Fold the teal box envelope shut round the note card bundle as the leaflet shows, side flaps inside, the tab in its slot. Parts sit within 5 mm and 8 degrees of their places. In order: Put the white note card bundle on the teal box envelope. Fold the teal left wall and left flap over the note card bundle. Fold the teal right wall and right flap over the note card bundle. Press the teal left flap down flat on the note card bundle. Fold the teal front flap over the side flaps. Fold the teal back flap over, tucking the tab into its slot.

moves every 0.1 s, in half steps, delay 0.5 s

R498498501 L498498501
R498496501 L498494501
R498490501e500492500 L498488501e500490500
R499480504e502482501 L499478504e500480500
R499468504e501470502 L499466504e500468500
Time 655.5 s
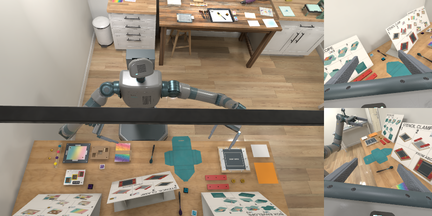C561 R454800366589539479464536414128e347843384 L609795347448533421417506556128e641836457

R499456504e502460501 L499456504e500456500
R498446501e500450500 L498446501e502446499
R498438501e502440494 L498436501e502438499
R498436501e502438494 L498432501e505436497
R498436501e502440494 L498434501e502438499
R498440501e501444498 L498440501e502442499
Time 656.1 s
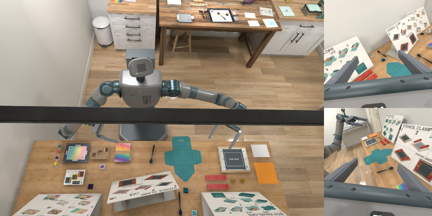C561 R454796366589540479464536414128e347838384 L609791347448533421417506556128e641831457

R498444501e500448500 L497444503e500446500
R499446504e500448500 L499444504e500446500
R499448504e502452501 L499446504e500448500
R499446504e502450501 L498446501e500446500
R498444501e502448501 L498446501e500444500
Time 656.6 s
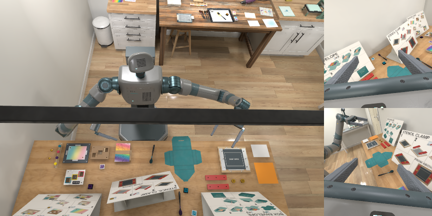C561 R454783366589540479464536414128e347825383 L609778347448533421417506556128e641818456

R498442501e500446500 L498442501e500442500
R498442501e500446500 L497442503e500442500
R497442503e500446500 L497440503e500442500
R497444503e500446500 L497442503e500444500
R497444503e500448500 L499442502e501444498
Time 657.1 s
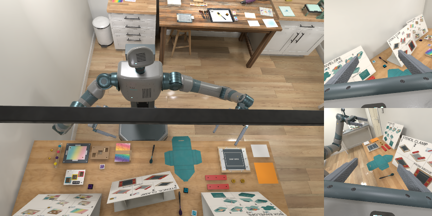C561 R454771366589540479464536414128e348814383 L609766347448533421417506556128e641807456

R498446501e500448500 L499444502e500446500
R498446501e502450501 L498446501e500446500
R498446501e502450501 L497446503e500446500
R499446504e502450501 L497444503e500446500
R499446504e500448500 L497444503e500444500
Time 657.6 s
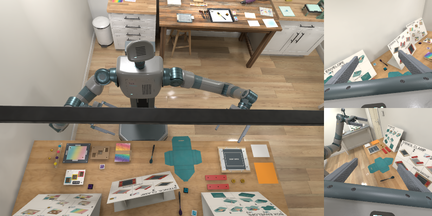C561 R454759366589540479464536414128e347802383 L609754347448533421417506556128e641795457

R499444504e500448500 L497442503e500444500
R498446501e500448500 L497444503e500444500
R498450501e501454502 L498448501e500448500
R498460501e500462508 L498458501e498456501
R497470503e500472506 L498470501e498468501
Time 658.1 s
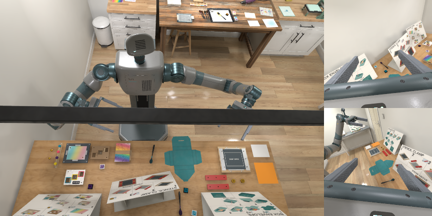C561 R454749366589540479464536414128e348793383 L609744347448533421417506556128e641786457

R497482503e501484504 L499480504
L499490504
hold
hold
B500500499
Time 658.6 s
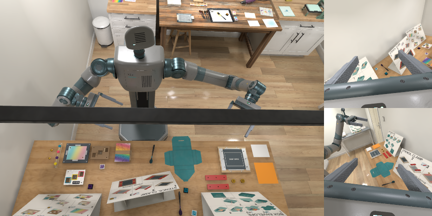C561 R454737366589540479464536414128e347780384 L609732347448533421417506556128e641773457

B498499494
B495497484
B491496472
B488494461
B485493452
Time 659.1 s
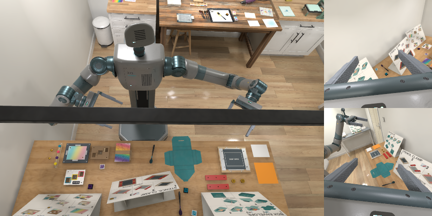C561 R454736366589540479464536414128e347780385 L609731347448533421417506556128e641772457

B483492443
B480491436
B478490429
L498496504 B477489424
B476489420
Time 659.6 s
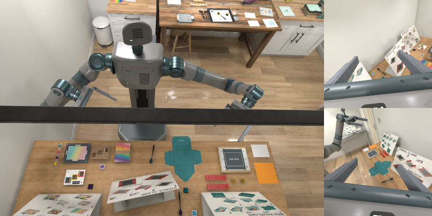C561 R440736374587540469455536419128e336780405 L592731338440533427424506565128e636772444

B475489419
B475489419
B475489421
B476490424
B478490429
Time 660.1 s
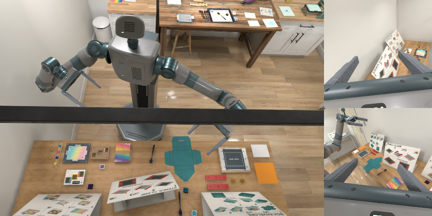C561 R411736399575540448435536433128e319780456 L548731325423533446444506583128e618772415

B481491435
B483492442
B485493450
B488494460
B491496472
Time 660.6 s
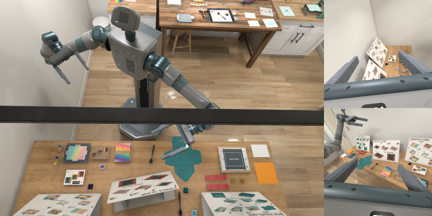C561 R388736435558539428419536454128e316780515 L498731325411533470470506595128e592772391

B495497483
hold
hold
hold
hold
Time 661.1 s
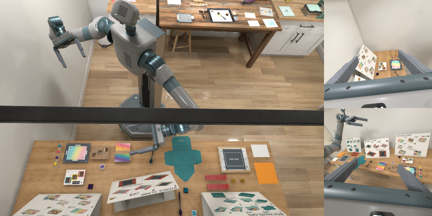C561 R380736457545539420412536468128e321780546 L471731330407533484485506599128e575772381

hold
hold
hold
R499498503
hold
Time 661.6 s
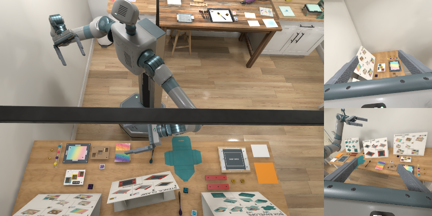C561 R379736459544540419412536470128e323780552 L468731331407533486487506599128e572772380

hold
hold
E503500
E520501
E550503
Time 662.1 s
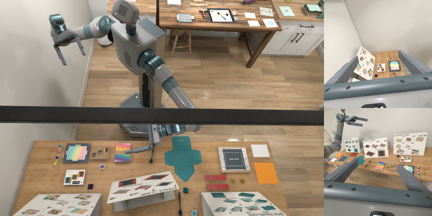C561 R379736459544540419412536470128e323780552 L468731331407533486487506599128e572772380

E584506
E612508
E626509
E623509
E603507
E569505
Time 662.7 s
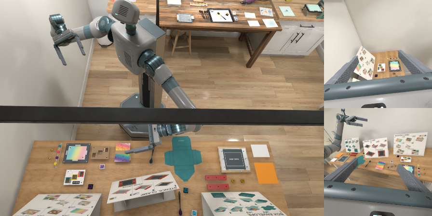C561 R380736459544540419412536470128e323779552 L468731331407533486487506599128e572772380

hold
hold
hold
hold
hold
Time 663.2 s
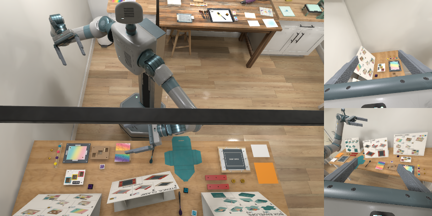C561 R380736459544540419412536470128e323780552 L468731331407533486487506599128e572772380

hold
L501516488505486497500
L498534473510474492500
L493558468515462489500
L488572471515458487500
L484586480517456487500
L480594487517458487500
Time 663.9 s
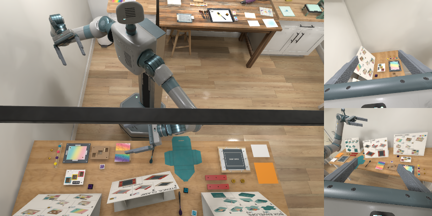C561 R380736459544540419412536470128e323779552 L468731331407533486487506599128e572772380

L479602495517458489500
L480608500515458489500
L480612506515458489500
L481614512515458487500
L482616518517456487500e496478483
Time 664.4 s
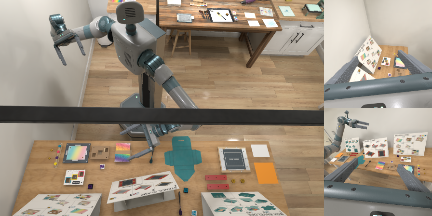C561 R380736459544540419412536470128e323779552 L466746324417543465460497592128e574774383

L483620523517456487500e488470473
L483620529517458489500
L487618532517460489500
L488620536515460489500
L489624543515460487500
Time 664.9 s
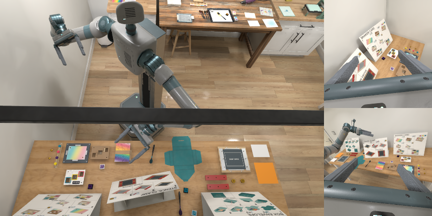C561 R380736459544540419412536470128e323779551 L461770324435555447433492574128e574774384

L487628548517460487500
L484628554517460489500
L483626560517460489500e393622513
L482626564517462489500e403588505
L484624564515462489500e415554494
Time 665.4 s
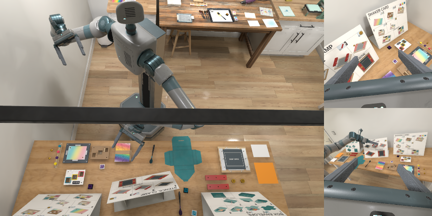C561 R379736459544540419412536470128e323779552 L458796330459566437413491548128e565777377

L487624561515464489500e423536489
L485620558512468490500e428518482
L481616551512474492500e433508479
L477600538508484493500e444494475
L476584525505492497500e454488476
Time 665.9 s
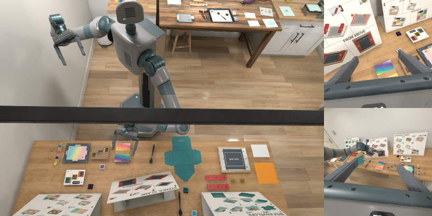C561 R379736459544540419412536470128e323779551 L454824342483576438402494519128e544799378

L481564512e470484477
L487548503e482484482
L494528499e490488488
L498512500
hold
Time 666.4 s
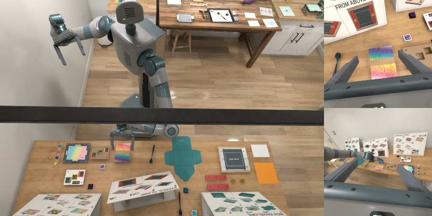C561 R379736459544540419412536470128e323779552 L450849352501581442400500499128e531801374

hold
hold
hold
hold
L503498503
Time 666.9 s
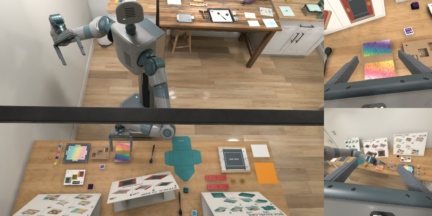C561 R379736459544540419412536470128e323779552 L447857352501582442400500498128e529799371

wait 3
L503518495e499494496
L505538489e500486490
L505546489e496486489
L503538495e494486489
L502524498e494490490
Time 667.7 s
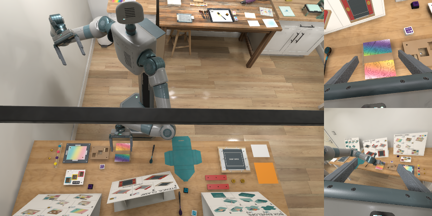C561 R379736459544540419412536470128e323779552 L447857353501582442400500498128e529799371

L502512500
L500504502502500500500
L500500502
hold
L502498500500500500474
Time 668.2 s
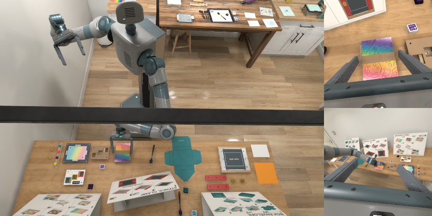C561 R379736459544540419412536470128e323779552 L448865351501582442400500498128e528796369

hold
hold
L502498502
L502496502
L499482504500502500494
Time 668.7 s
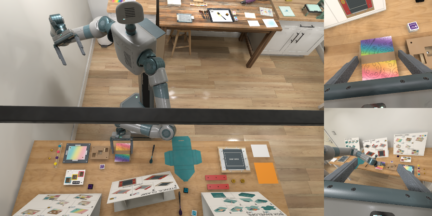C561 R379736459544540419412536470128e323779552 L448866351501582443400500498111e528796369

L494466507
L484444515500508500500
L470428524500516500500
L451414538500528500500
L436410549500534500500
L426414559500538500500
L423422561500540500500e443488481
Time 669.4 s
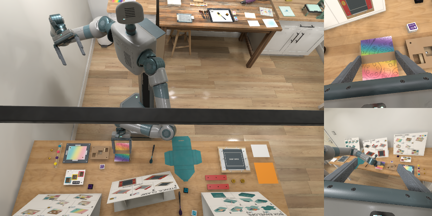C561 R379736459544540419412536470128e323779552 L447863351501582443400500499108e528795368

L430438558500538500500e446490484
L440450548500532502500e454490488
L462470533500522502500
hold
hold
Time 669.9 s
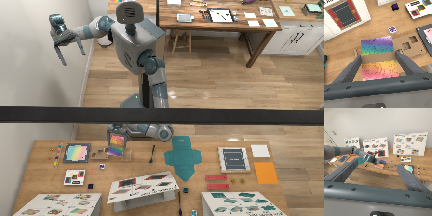C561 R379736459544540419412536470128e323779552 L435845360488582444402500521108e520792364

L502498500500500500500
L502498500
hold
hold
B500504506
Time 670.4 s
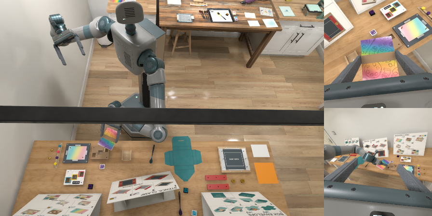C561 R379736459544539419412536470128e323779552 L425837368478582447408500539108e514791363

B499511518
B498520531
B498528543
B497535553
B496541562
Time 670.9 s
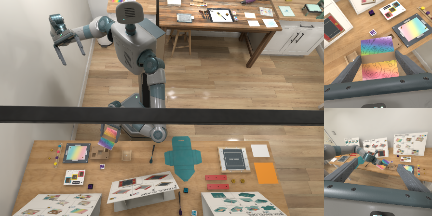C561 R379736459544540419412536470128e323779552 L425837368478582447408500539108e514791363

B495545569
B494548575
B494549578
B494550579
B494549577
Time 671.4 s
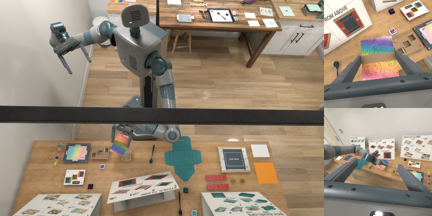C561 R398736437555539427417536457128e330779515 L457838354486582445403500524108e551791362

B494547574
B495543568
B496538560
B497532550
B498525539
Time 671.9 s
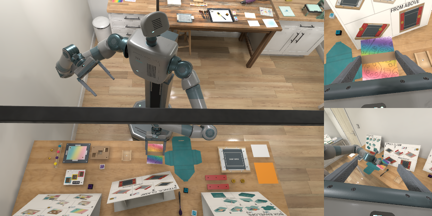C561 R438736407572539443430536438128e349779470 L515837341500582443400500500108e599791370

B498517527
B499509514
hold
hold
hold
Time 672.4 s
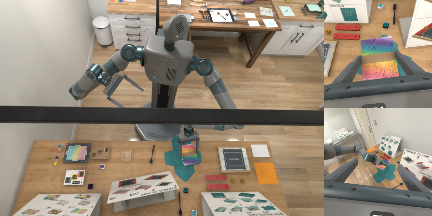C561 R484736387584540462448536423128e384779424 L576838342514582445403500475108e651791393

hold
hold
hold
hold
hold
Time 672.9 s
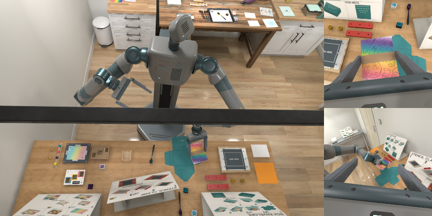C561 R490736385585539465451536421128e388779421 L583837344517582445404500471108e655791396

R500496503 L498498501500502500500
R507484505498494507500 L493502501500512500500
R518472504494486512500 L486506498500524500500
R538476493492478519500 L480508498500536500500
R555492479492474522500 L479510496498544501500
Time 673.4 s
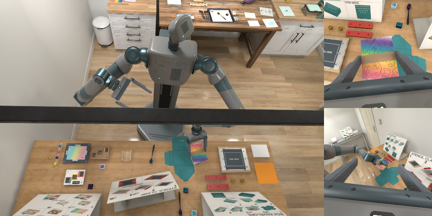C561 R491736385585540465451536421128e388779421 L584837344516582445404500471108e656791396

R568518464491470525500 L478510497498548501500
R575540453490470526500 L479510499498548501500
R577558449490472526500 L477510500500548500500
R573570447489474524500 L477510500501548502500
R568578447490476523500 L477510500501548502500e530464512
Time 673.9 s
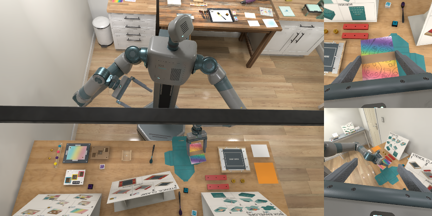C561 R494733385585545471456530416128e392772410 L581839343509582444401500485108e659788398

R562582446492476522500 L476510501498548501500e529464510
R559586446492478519500 L477510500498548501500
R555590447492480519500 L477512503500548500500
R550594448492482516500 L477512503500548500500
R546596448492482516500 L477514503500546500500
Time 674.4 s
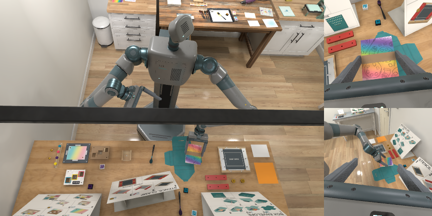C561 R508741375580558485469518407128e406771396 L577841343490582444402500518108e666784402

R543600451492482516500 L477514503500546500500
R540602453492484516500e549536492 L478514505500548500500
R535604457494486515500 L480514503500548500500
R532606460494486512500 L480516503498548501500
R529608462494486512500 L478516505498548501500
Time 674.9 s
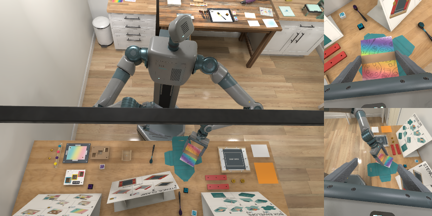C561 R522760363573568495484509402128e419776389 L572844342471582451414500552108e671777404

R526610465494488512500 L479518506500548500500
R519614470494488512500 L479518506500548500500e483478465
R517614474495490509500 L481522508500548500500e479482463
R514616476496492508500 L482524506500548500500e475486461
R514614482497494505500 L482528506500546500500
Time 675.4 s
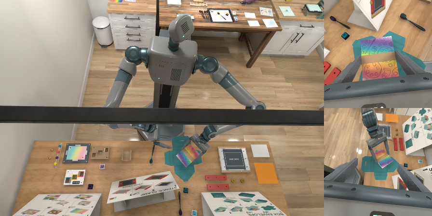C561 R531785352564577501497504400128e431785387 L567849343454582466441500580108e672771402

R512606486 L484532505500544500500
R508596491 L485536507500540500500
R503578495 L489538506499526498500
R502560499 L492536506
R498536501 L495524504
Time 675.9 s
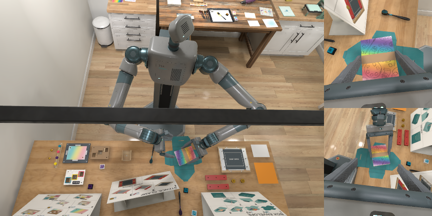C561 R536810345558581504506501400128e437793390 L563854344445582484473500596108e668768395

hold
hold
hold
hold
hold
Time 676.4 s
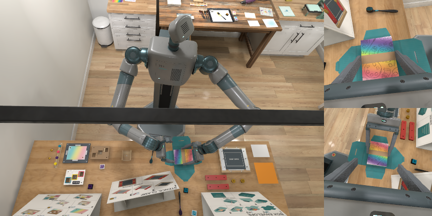C561 R538828343557582504507500400128e438799393 L561861344443582497493500600108e663771391

R498496504
hold
R498496504
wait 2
L504512505498502501500
L509524505
L509528505
L504522502
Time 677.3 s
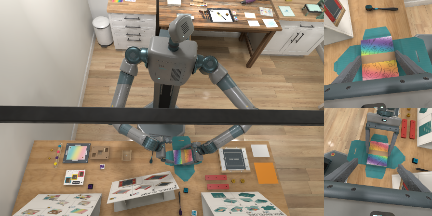C561 R538830343557582504506500400128e438800394 L561863344443582496493500600108e663772391

L498512501500500500500
L497508502500500500521
hold
hold
hold
R500500503
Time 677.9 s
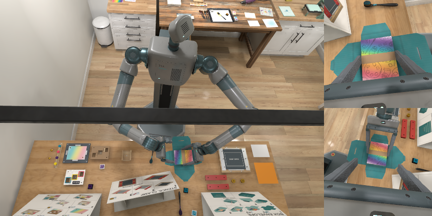C561 R538830343557582504506500400128e438800394 L562868344442582496494500600108e662774392

R511512504
R527530505e529518505 L500494503
R546552507500502500500e546528507 L500480503
R561570506e556534509 L502466503500500497500
R569582507e563536509 L518462504496496485500
R572590507 L537466504491492472460
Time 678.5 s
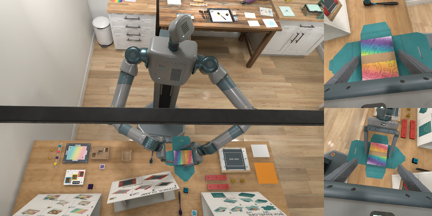C561 R538830343557582504506500400128e438800394 L562869344442582496494500600128e662775392

R572592507 L561478506485490461460
R567594508 L577486508482488458460
R559584507 L591496512481486456460
R546572507 L597500513482486458460
R532556505 L600506513484486457460e516490513
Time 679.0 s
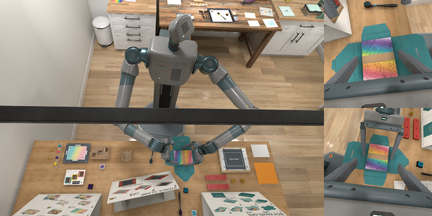C561 R549843344557582504506501400128e449807396 L564864345446584495493502600128e664770392

R521544504 L601510512484486457460e510494510
R511534501 L600516513483488455485
R507526502 L594522513484488457500
R501524502 L574532513488490466500
R500522503 L550536509491492476500
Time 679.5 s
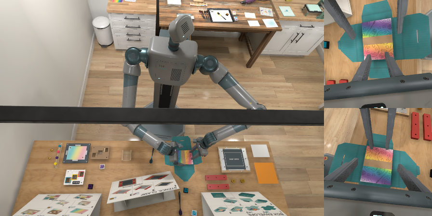C561 R563862345557582504506501400128e461812399 L582862347475595480487517598031e670766396

R498516501 L526532507
L511522504
L501510502
hold
hold
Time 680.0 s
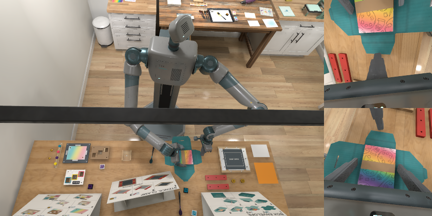C561 R565869345557582503506500400128e463814400 L602867349505595468486532594000e670768398

L490504500
L482502499
L479500499500500500500
L479500499
L486494498
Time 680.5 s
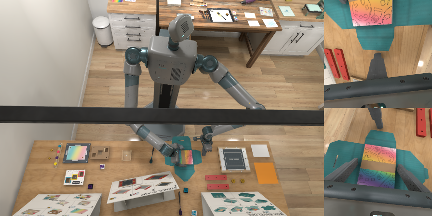C561 R565869345558581503506500400128e464814400 L604870350509594467486534593000e669770398

L490486500
L487476500
L484468500498500501500
L477464500496502501500
L472464499494502502500
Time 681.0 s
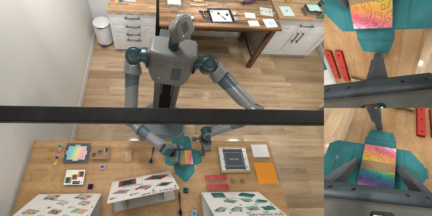C561 R565869345558581503506500400128e464814400 L602870349510594467486534593000e668771396

L465468497494502502500e486494483
L460474498493500501500
L458486498493500501500
L459496499491502502500
L487498506
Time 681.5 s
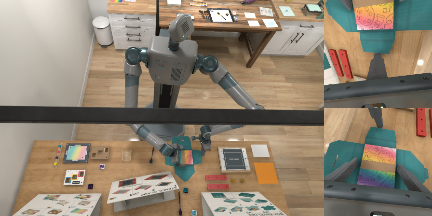C561 R565869345558582503506500400128e463814400 L601865349511593466486535593000e668770395

L520498515494502502500
L541500526495500504500
L546510535
L530524538498500504500
L507532535499502506500
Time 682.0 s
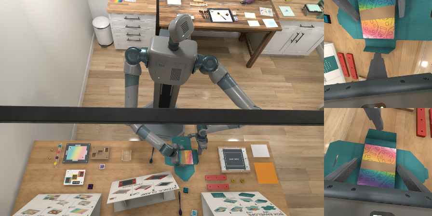C561 R565869345558581503506500400128e464814400 L593862349510591461487540591000e664770392

L480530523
L463522511
L456518502
L456520499e465524472
L466518499e471518477
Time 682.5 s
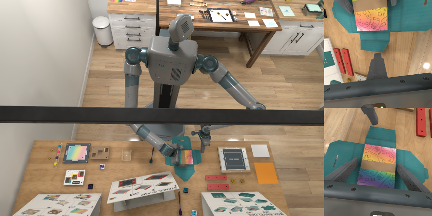C561 R565869345558582503506500400128e463814400 L600864355508591459486542590000e670770399

L476510499
L484506500
L490500500
L488496501
L487490500500502503500
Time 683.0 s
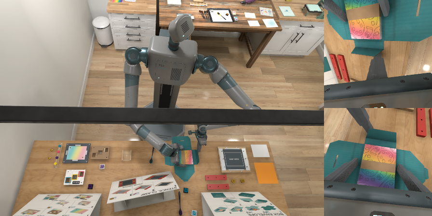C561 R565869345558581503506500400128e464814400 L593870357507591459486542590000e666776396

L484484500499502508500
L482478499498504514500
L476478499496506521500
L469480499496506524500
L463486498496506524500
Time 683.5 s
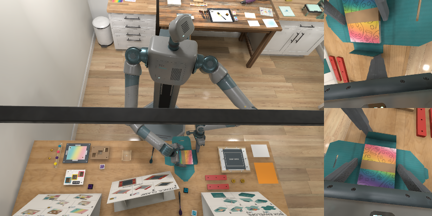C561 R565869345558582503506500400128e464813400 L592870356508591459486542590000e664777395

L462492500498504520500
L470494498497504512500
L479494499
hold
hold
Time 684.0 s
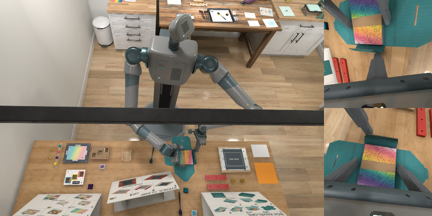C561 R565869345558582503506500400128e464813400 L588866356497590457483542589000e668774398

hold
hold
R500494503 L519480495505502503500
R497480502498502504500 L539460487511504507540
R480468500491506515500 L545436480517508512540
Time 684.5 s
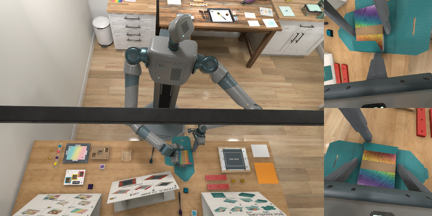C561 R565869345558582503506500400128e464813400 L583866356490589456482542589000e668775399

R457464501485510527460e477486487 L534422478520510515540e545410521
R432470500480512536460e469484486 L499424473522512518540
R416480500480512539460e466484489 L461438470525512519540
R402490498479512542460 L418470468526512520540
R396494498479512542460 L390502470526512520540
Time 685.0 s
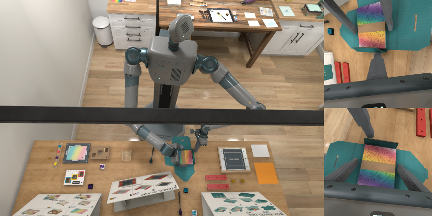C561 R565868345557582503505500400128e463813400 L587862354487590459483538591012e671771401

R393500500479514542460 L376534475525512519521
R393504500478514540460 L380556483525512519500
R394510502478514540485 L407572492522510518500e425546440
R401516504480512539500 L438578498518508516500e442546462
R421526504485510532500e485492497 L470568501510506510500
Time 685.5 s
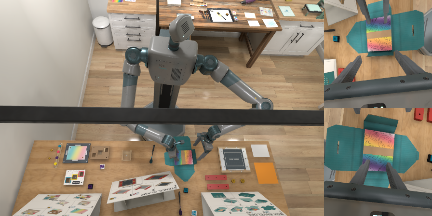C561 R549863344532594486499486401044e456810398 L582850348472593477487520597119e675758399

R445532505490506523500e488486491 L486554501
R470530504e495488491 L494540502
R487522503498502507500 L498530501500500500500
L498518501
R501504502500500500500
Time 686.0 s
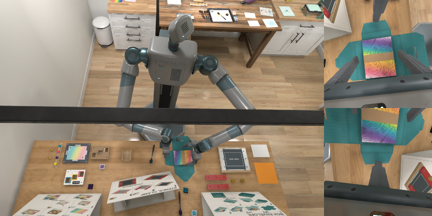C561 R526866344500595468496468405000e447808398 L562865344458591497494501600128e657768384

hold
hold
hold
R510500503
R518500504
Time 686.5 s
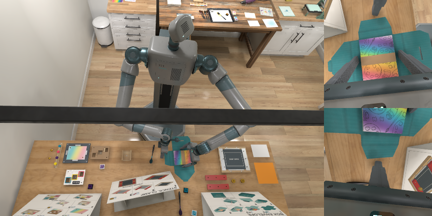C561 R522870344493594466496465406000e447806397 L561870344457590498494500600128e656770384

R521500504
R514498502
R508492501
R506484501
R510474500499500498500e503486488
R514468502e502476480
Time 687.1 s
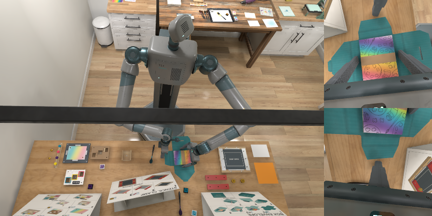C561 R524870345494594466496466406000e449807396 L561870344457590498494500600128e656771384

R520464502496498498500e505468473
R527464502493498498500e509470473
R531470504493498498500e513470472
R532476502493500498500e519468472
R538486503493500498500e527478479
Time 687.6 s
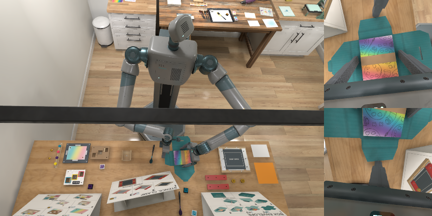C561 R525868345493594466496466406000e449805395 L561870344457590498494500600128e656770384

R537496504493500498500
R511498507493498498500
R477498513493498498500
R453504522
R448512528499500496500
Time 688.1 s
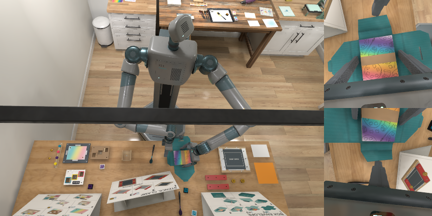C561 R530862345493592462497462408000e452798389 L561870344457590498494500600128e655770384

R464524531501500494500
R485534532501498494500 L500510503
R513530526
R532522515
R542518508
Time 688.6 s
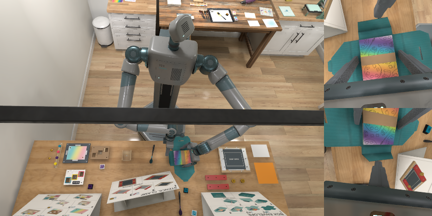C561 R530861347495590458497457410000e450798390 L561870344457590498494500600128e656771384

R542522505
R532520502
R521512501499500498500
R512504503
R508500501
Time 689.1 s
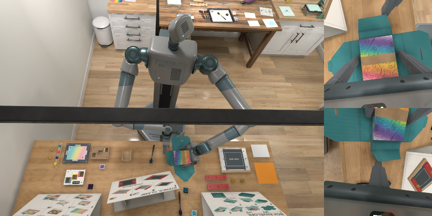C561 R528867352497590457496457410000e447802393 L561870344457590498495500600128e656770384

R510496503
R510490503
R512484503501498492500
R515480503500496484500
R521480501498496478500
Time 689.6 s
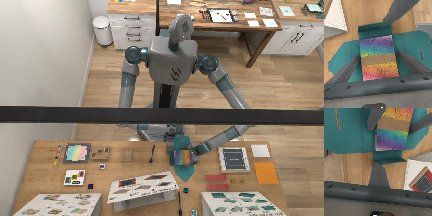C561 R534870353497590457496457410000e452804394 L561870344457590498494500600128e656770384

R527480502499494476500
R534486504500494477500
R534492504501494482500
R528496503500496487500
hold
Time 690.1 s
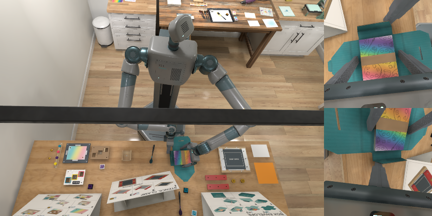C561 R535868353501590457495457410000e450804394 L561870344457590498495500600128e656770384

R493492501
R472486499
R460484498
R469484499
R493486501
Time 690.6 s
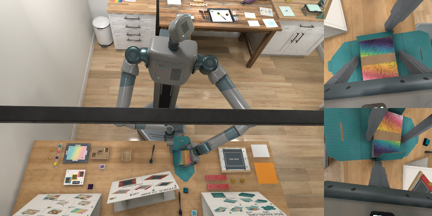C561 R541866353514589457493458410000e448805395 L561870344457590498495500600128e656770384

R517488502
R534494504
R538500503
R528510503
R517516502
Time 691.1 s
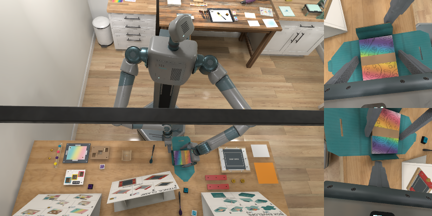C561 R536863353515589457492458410000e442803395 L561870344457590498495500600128e656770384

R504516502
hold
R498506501
hold
hold
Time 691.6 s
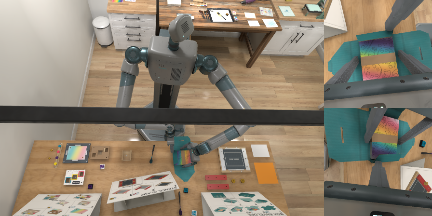C561 R542863353515589457492458410000e449804394 L561870344457590498495500600128e656770384

hold
L498482504
L498454504499500498500
L498430501496510498500
L504424499493522495500
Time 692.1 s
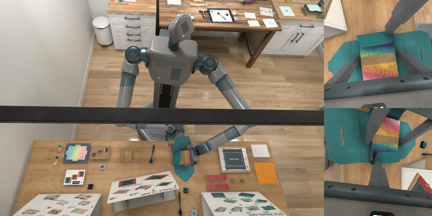C561 R543864353515589457492458410000e449804395 L561870344457590498495500600128e655770384

L508436497492534493500
L509450495491540492500
L511464494490542490500
L512470493488542491500
L514476492488542491500
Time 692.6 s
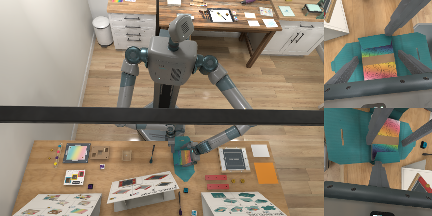C561 R543864353515589457492458410000e449805395 L561864344458591498496501600128e657768384

L515480490488544491500
L515484490490544490500
L515488490490544490500e482482481
L515492490490542490500
L515492490488542491500
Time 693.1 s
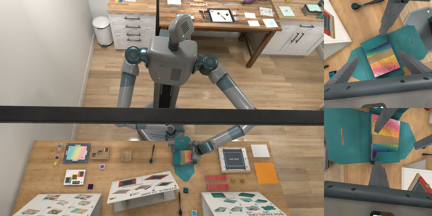C561 R543864353515589457492458410000e449804395 L564853343463593502527508596128e657760381

L515494490488542491500
L517496489487542490500
L516498488487542490500
L516500488488542491500
L514502489490542490500
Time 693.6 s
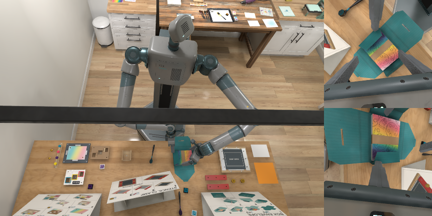C561 R543864353515589457492458410000e449805395 L567851340471596506557513581128e655756378

L514504489490542490500
L514504489487544490500
L514506489488544491500
L513506490488542491500e486492488
L511508491488542491500
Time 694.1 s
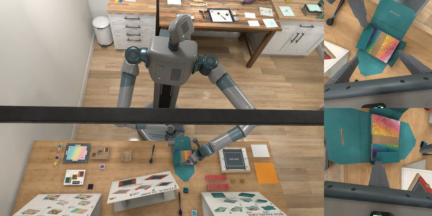C561 R543864353515589457492458410000e449805395 L571850338479598505580515558128e653755376

L509510493488542491500
L506518495488540491500
L500540497491528495500
L492558499496514498500
L477550500498504501500
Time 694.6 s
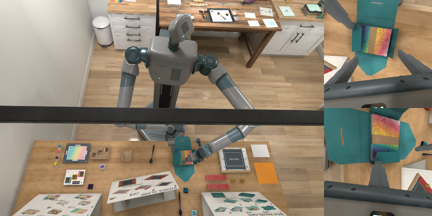C561 R543864353515589457492458410000e449805395 L574852335486599502595512528128e651753374

L466522499
L462502500499500498500
L460496498499500496500
L460504498500500490500
L462512500500500487500
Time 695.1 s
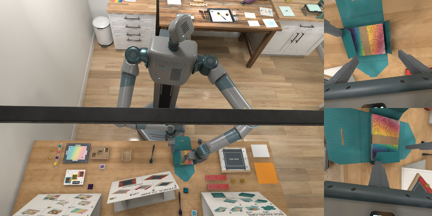C561 R543864353515589457492458410000e449805395 L575860334490600498599510506128e647757373

L470522501502500486500
L483526501501500489500
L494522502501500492500
hold
hold
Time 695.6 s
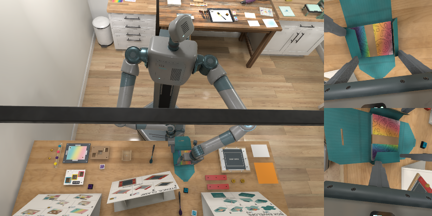C561 R543864353515589457492458410000e449805395 L567862333493600498600507505128e639759368

hold
R504504502 L505508503
R507502502 L508508504
R507492502
R505482506503500500500 L507508502
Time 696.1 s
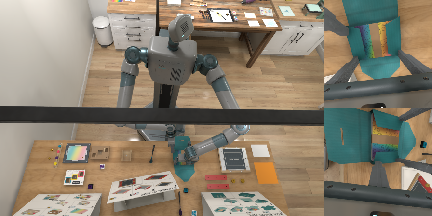C561 R543864353515589457492458410000e449804395 L564865333500600499600500505128e633760366

R502474532512494496500
R500472561522488493500
R502482590533484490500
R511494604537482489500
R517508612537482489500
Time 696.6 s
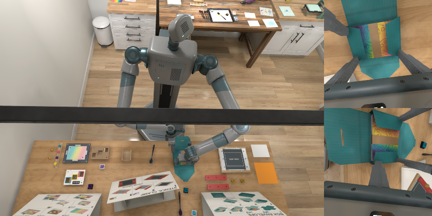C561 R544863354515589457492458410000e450804394 L565865333501600499600499505128e633760366

R521516614537482489500
R523522609535482490500
R521526598534482488500
R518530578531486491500
R513532556525488493500
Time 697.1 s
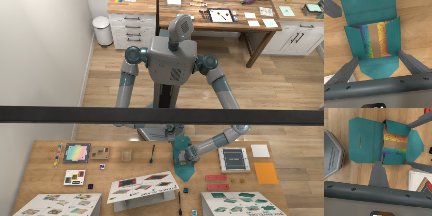C561 R545860369523594476499476403000e445804395 L565865333501600499600499505128e634760366

R511530530516492495500
R507528512
R503520500
R500514497
hold
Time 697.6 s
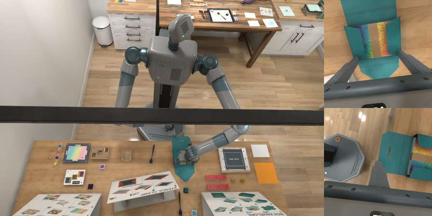C561 R549865389532595503511500401000e445809400 L565865333501600499600499505128e634760366

hold
R500500500
hold
hold
hold
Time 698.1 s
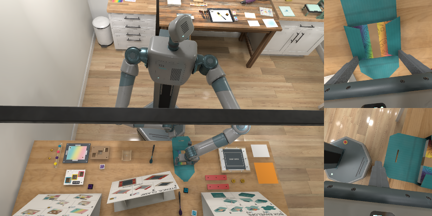C561 R551870391533594509513505401000e445810401 L565865333501600499600499505128e634760366

hold
R500500500
hold
hold
R498500501
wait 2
R501500494
R501500489
R502498486
R500496487
R499488493
R499478493496500498500
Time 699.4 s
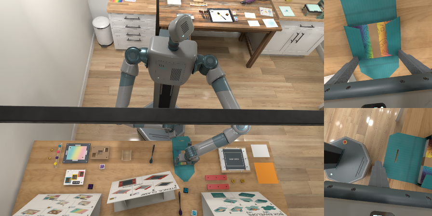C561 R551871391533594509513505401000e445811401 L565865333501600499600499505128e634760366

R499468493487500490500 L501508504
R498460491475500479500
R499452488466498470500
R498446484464498467500
R498450481469496471500
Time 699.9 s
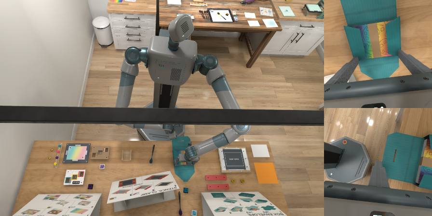C561 R551870389533594510513506401000e446810400 L565865333501600499600499506128e634760366

R498458481475496474500
R499464483478496479500
R499466483481496482500
R500460474482496484500
R500452462485496484500
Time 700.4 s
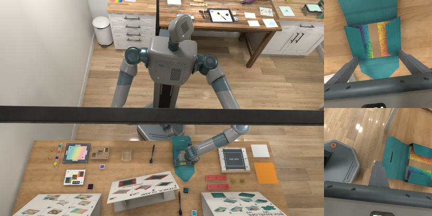C561 R551860387550586492514483402000e434811406 L565865333501600499600499506128e634760366

R500448449
R502450438495498494500
R503458426
R504468418499502498500
R503484411500508500500
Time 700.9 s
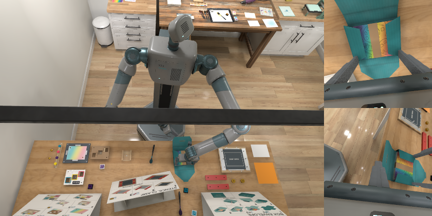C561 R551853383561577483513469406000e428811410 L565865333501600499600500506128e634760366

R501502410500514500500
R498526420498518501500
R496546434498518501500
R497556457498518501500
R496556472499518498500
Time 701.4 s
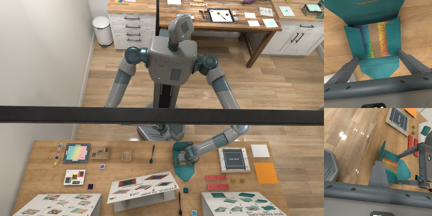C561 R552844366564574481512465407000e427803402 L565865333501600499600500506128e634760366

R496552482499518498500
R498546484500516500500e514524517
R499536486
R500528490
R499520496
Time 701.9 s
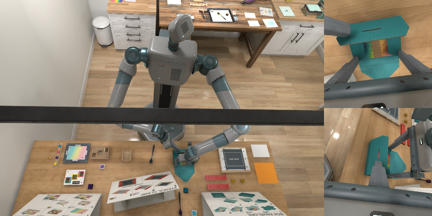C561 R551851353561574474502465406000e431805402 L565865333501600499600500506128e634760366

R499516498
R500514500
R498516501
hold
hold
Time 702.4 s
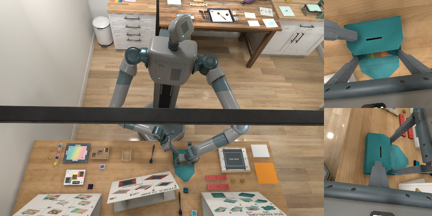C561 R551861349559574468494465406000e434810406 L565865333501600499600500506128e634760366

hold
L502492506
L502478503501498502500
L502472499500484503500
L500470487501470504460e503484498
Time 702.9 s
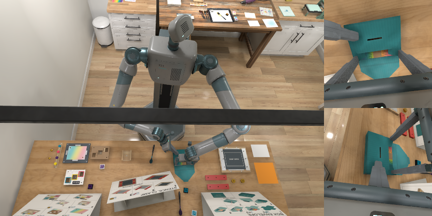C561 R551862349560574468494465407000e434811406 L565865333501600499600500506128e634760366

L498478481501460504460
L497484474502456506460
L498490471499454506460
L498492468499454506460
L498494468499454506460
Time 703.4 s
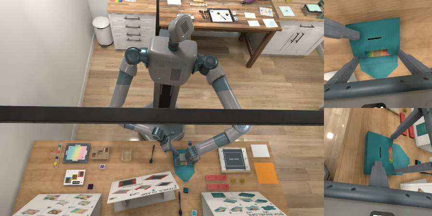C561 R551862349560574468494465406000e434811406 L565861332499600499599501513127e635758366

L497494467501454507460
L498496466501454507481
L497498464499454506500
L499500463499454506500
L497500461499454506500
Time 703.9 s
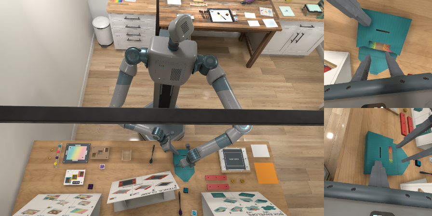C561 R551862349560574468494465406000e434811406 L565859326496600499589505546019e635758366

L499502463499454506500
L499502463499454506500
L499504463499454506500
L499506460499454506500
L497508461501454507500
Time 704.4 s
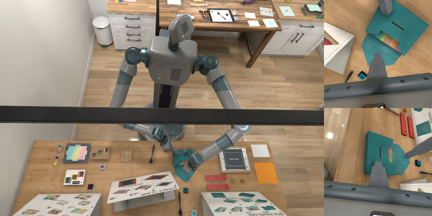C561 R551862349560574468494465406000e434811406 L564859318492600497570508571000e634760366

L497508461501454507500
L499510463499454506500
L499512463499454506500
L499514463499454506500
L499518463499456506500
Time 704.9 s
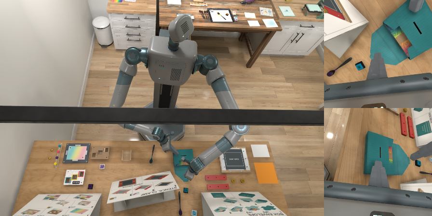C561 R551862349560574468494465406000e434811406 L564860309489599494538510592000e632763366

L498524466499458506500
R498508501 L499528470501462504500
R498510501 L500530477500472503500
R498512501 L499528486
L499526496
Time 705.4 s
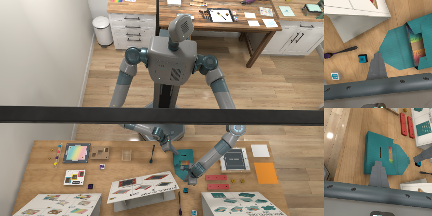C561 R551862349560574468494465406000e434811406 L564863301487599491508510599000e629766365

L500520503
R498512501 L498512504
hold
hold
L499502511e498498497
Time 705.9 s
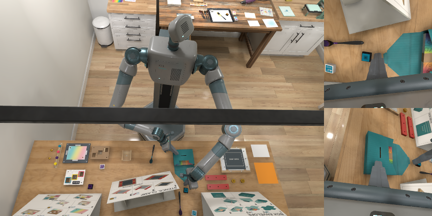C561 R551862349560574468493465407000e434811406 L564869296487598488486510599000e623770365

L498502517e506494501
L498502520
L498500517
L498496514
L499492511
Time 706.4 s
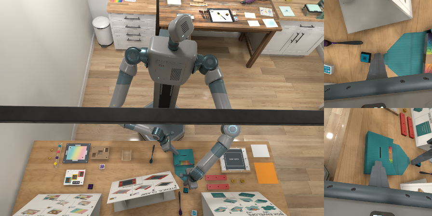C561 R551862349560574468493465407000e434811406 L564871296487598488486510598000e623771365

L499488511
L499488511
L498490514
L497494515
hold
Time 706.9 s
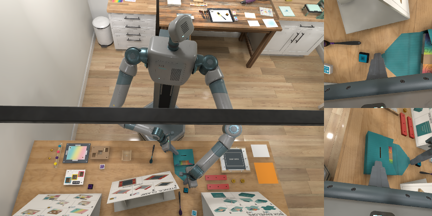C561 R551862349560574468494465406000e434811406 L564870298487598487486511598000e625770365

hold
hold
hold
hold
L497500510
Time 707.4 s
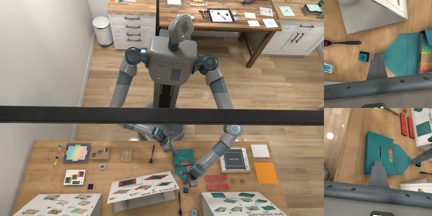C561 R551862349560574469494465406000e434811406 L564869299487598487486511598000e626769365

L498500514
L499500518
L498504520
L498506517
L500510516
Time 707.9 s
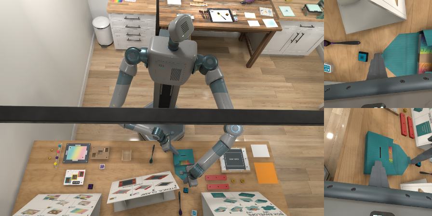C561 R551862349560574468494465407000e434811406 L564868299487598487486511598000e626769365

L498512514
L500508510
L502492503
L505476496
L509474483506500501500
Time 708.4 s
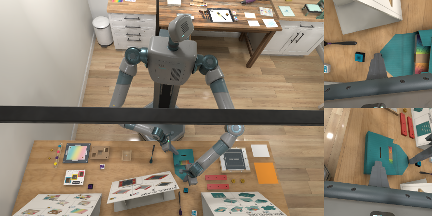C561 R551862349560574468494465407000e434811406 L563869303487598488486511598000e628769366

L510484474511500501500
L507508477
L504526489506500501500
L501528502
hold
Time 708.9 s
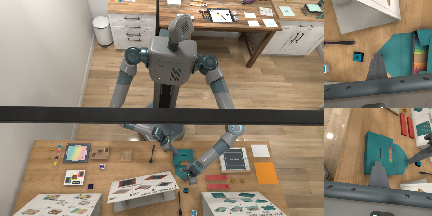C561 R551862349560574468494465407000e434811406 L564868303487598488486510598000e628769366

L501504502
hold
hold
hold
hold
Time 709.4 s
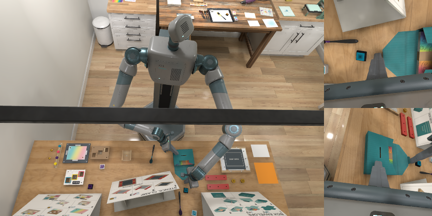C561 R551862349560574468494465406000e434811406 L565871300486599493486505599000e624771365

L499500508
L500500516
L500496516
L500492510
L500492500
L499496496
L499502496
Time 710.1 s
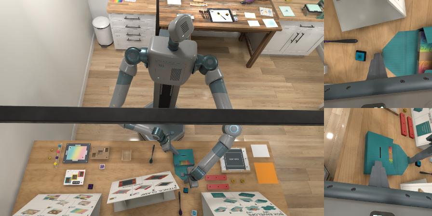C561 R551862349560574468494465406000e434811406 L565871301487599493486505599000e625770365

L499506498
L498506507
L499502511
L500494513
L500486510503500500500
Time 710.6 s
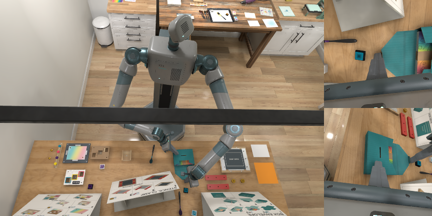C561 R551862349560574468494465407000e434811406 L565870301487599493486505599000e626770365

L500476510512500509500
L499468511522500515500
L497458515530498522500
L495452519533498525500
L494448525532498528500
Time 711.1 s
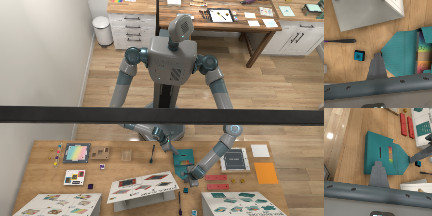C561 R551862349560574469494465406000e434811406 L565870301486599492486506599000e626770366

L494446531531496526500
R498510501 L493446536526496523500
R498508501 L495446542519498518500
R498506501 L496450549510498510500
L496452559
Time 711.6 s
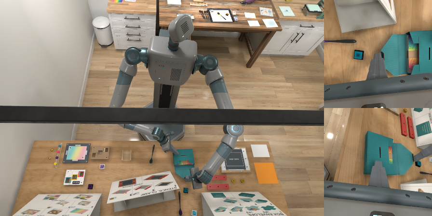C561 R551862349560574469494465406000e434811406 L565861304472595511486484598000e626769365

L496460569503500500500
L494470576
L493484582503504500500
L493498585500510500500e540494522
L493518582496512501500
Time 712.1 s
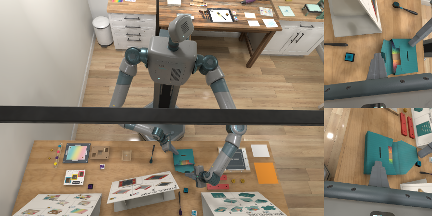C561 R551862349560574469494465406000e434811406 L564851313461589522486471595000e634768368

L493536572489510499500
L496548557480506498500
L495548539473506495500
L499542524469504496500
L498536514468504498500
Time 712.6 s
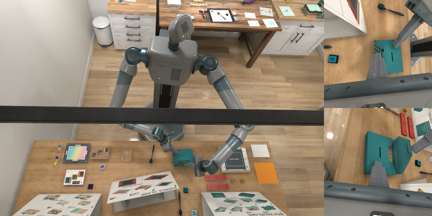C561 R551862349560574468494465406000e434811406 L563848329462589523490471595000e645765374

L498528504470502498500
L499522498473500498500
L498512494
hold
L499500498
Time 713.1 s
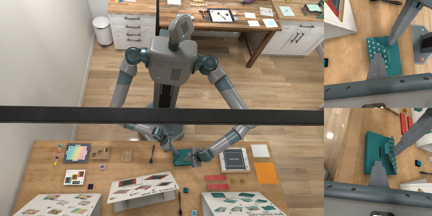C561 R551862349560574468494465406000e434811406 L563858338465593507494490599000e652768380

hold
hold
hold
L499498498
L499500498
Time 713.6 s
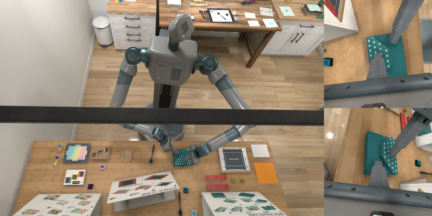C561 R551862349559574468494465406000e434811406 L563861337465594496494501600000e654769382

hold
L498502501
L498504501
L498506501
L498506501
hold
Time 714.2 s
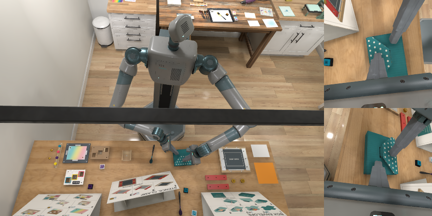C561 R551862349559574468494465406000e434811406 L563861337465594497494501600000e654769381

L498502501
hold
hold
hold
hold
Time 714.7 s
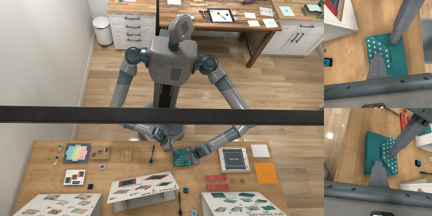C561 R551862349559574468494465406000e434811406 L563862337465594497494501600000e654770382

L498500504
L498502507
L498504507
L498506507
L499506506
L498508504
L498512504
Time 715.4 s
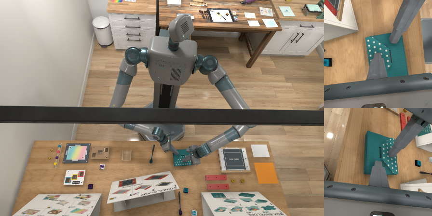C561 R551862349559574468494465406000e434811406 L563862337465594497494501600000e654770382

L498516504
hold
L498512504
L500494503
L500478503
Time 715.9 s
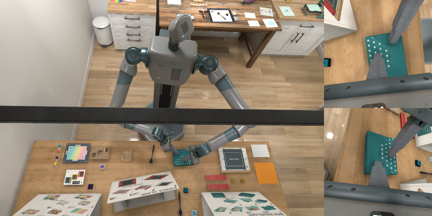C561 R551862349559574468494465407000e434811406 L563863337465594496493502600000e654770382

L498474501
hold
hold
hold
hold
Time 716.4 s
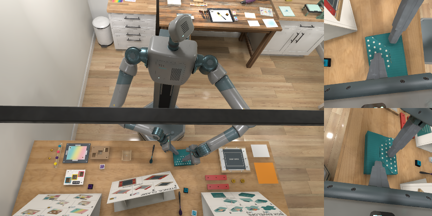C561 R551862349560574468493465407000e434811406 L563863338466594496494501600000e654770382

R498496501 L508472507
R497482502 L516448513500500500540e523466507
R491462505 L531422524500500500540
R481442512498500501540 L541412536500500500540
R466428522497500500540 L549410543500500500520
R452420530499500498540 L549414543
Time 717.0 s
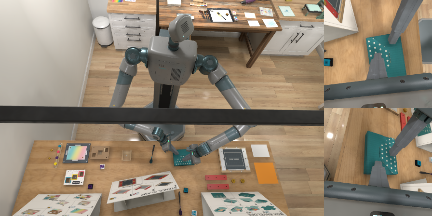C561 R551862349559574468494465406000e434811406 L562860337465594496494501600000e654769382

R442422533500500500530 L540424535
R442426533 L529438523
R453434527 L516460513
R465444520
R481464512
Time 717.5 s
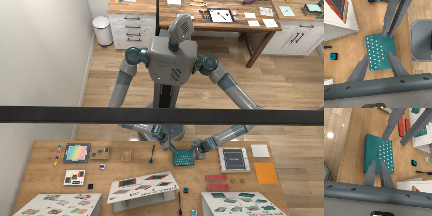C561 R549854351559574468494465407030e431808405 L569845342465594496493502600060e664760387

R491482507 L500498503
hold
hold
hold
hold
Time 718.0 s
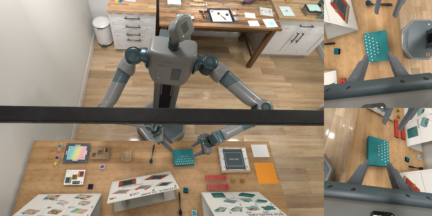C561 R537838357559574468493465407060e418801406 L576833347465594496493502600060e670754393

hold
L497498502
hold
hold
hold
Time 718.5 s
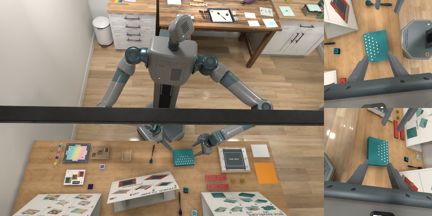C561 R537837357559574468494465407060e418801406 L576833347465594496493501600060e670754393

hold
hold
hold
hold
hold
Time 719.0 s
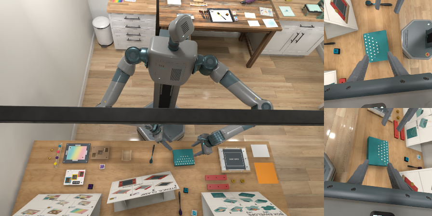C561 R537837357559574468494465407060e418801406 L576833347465594496493501600060e670754393

done
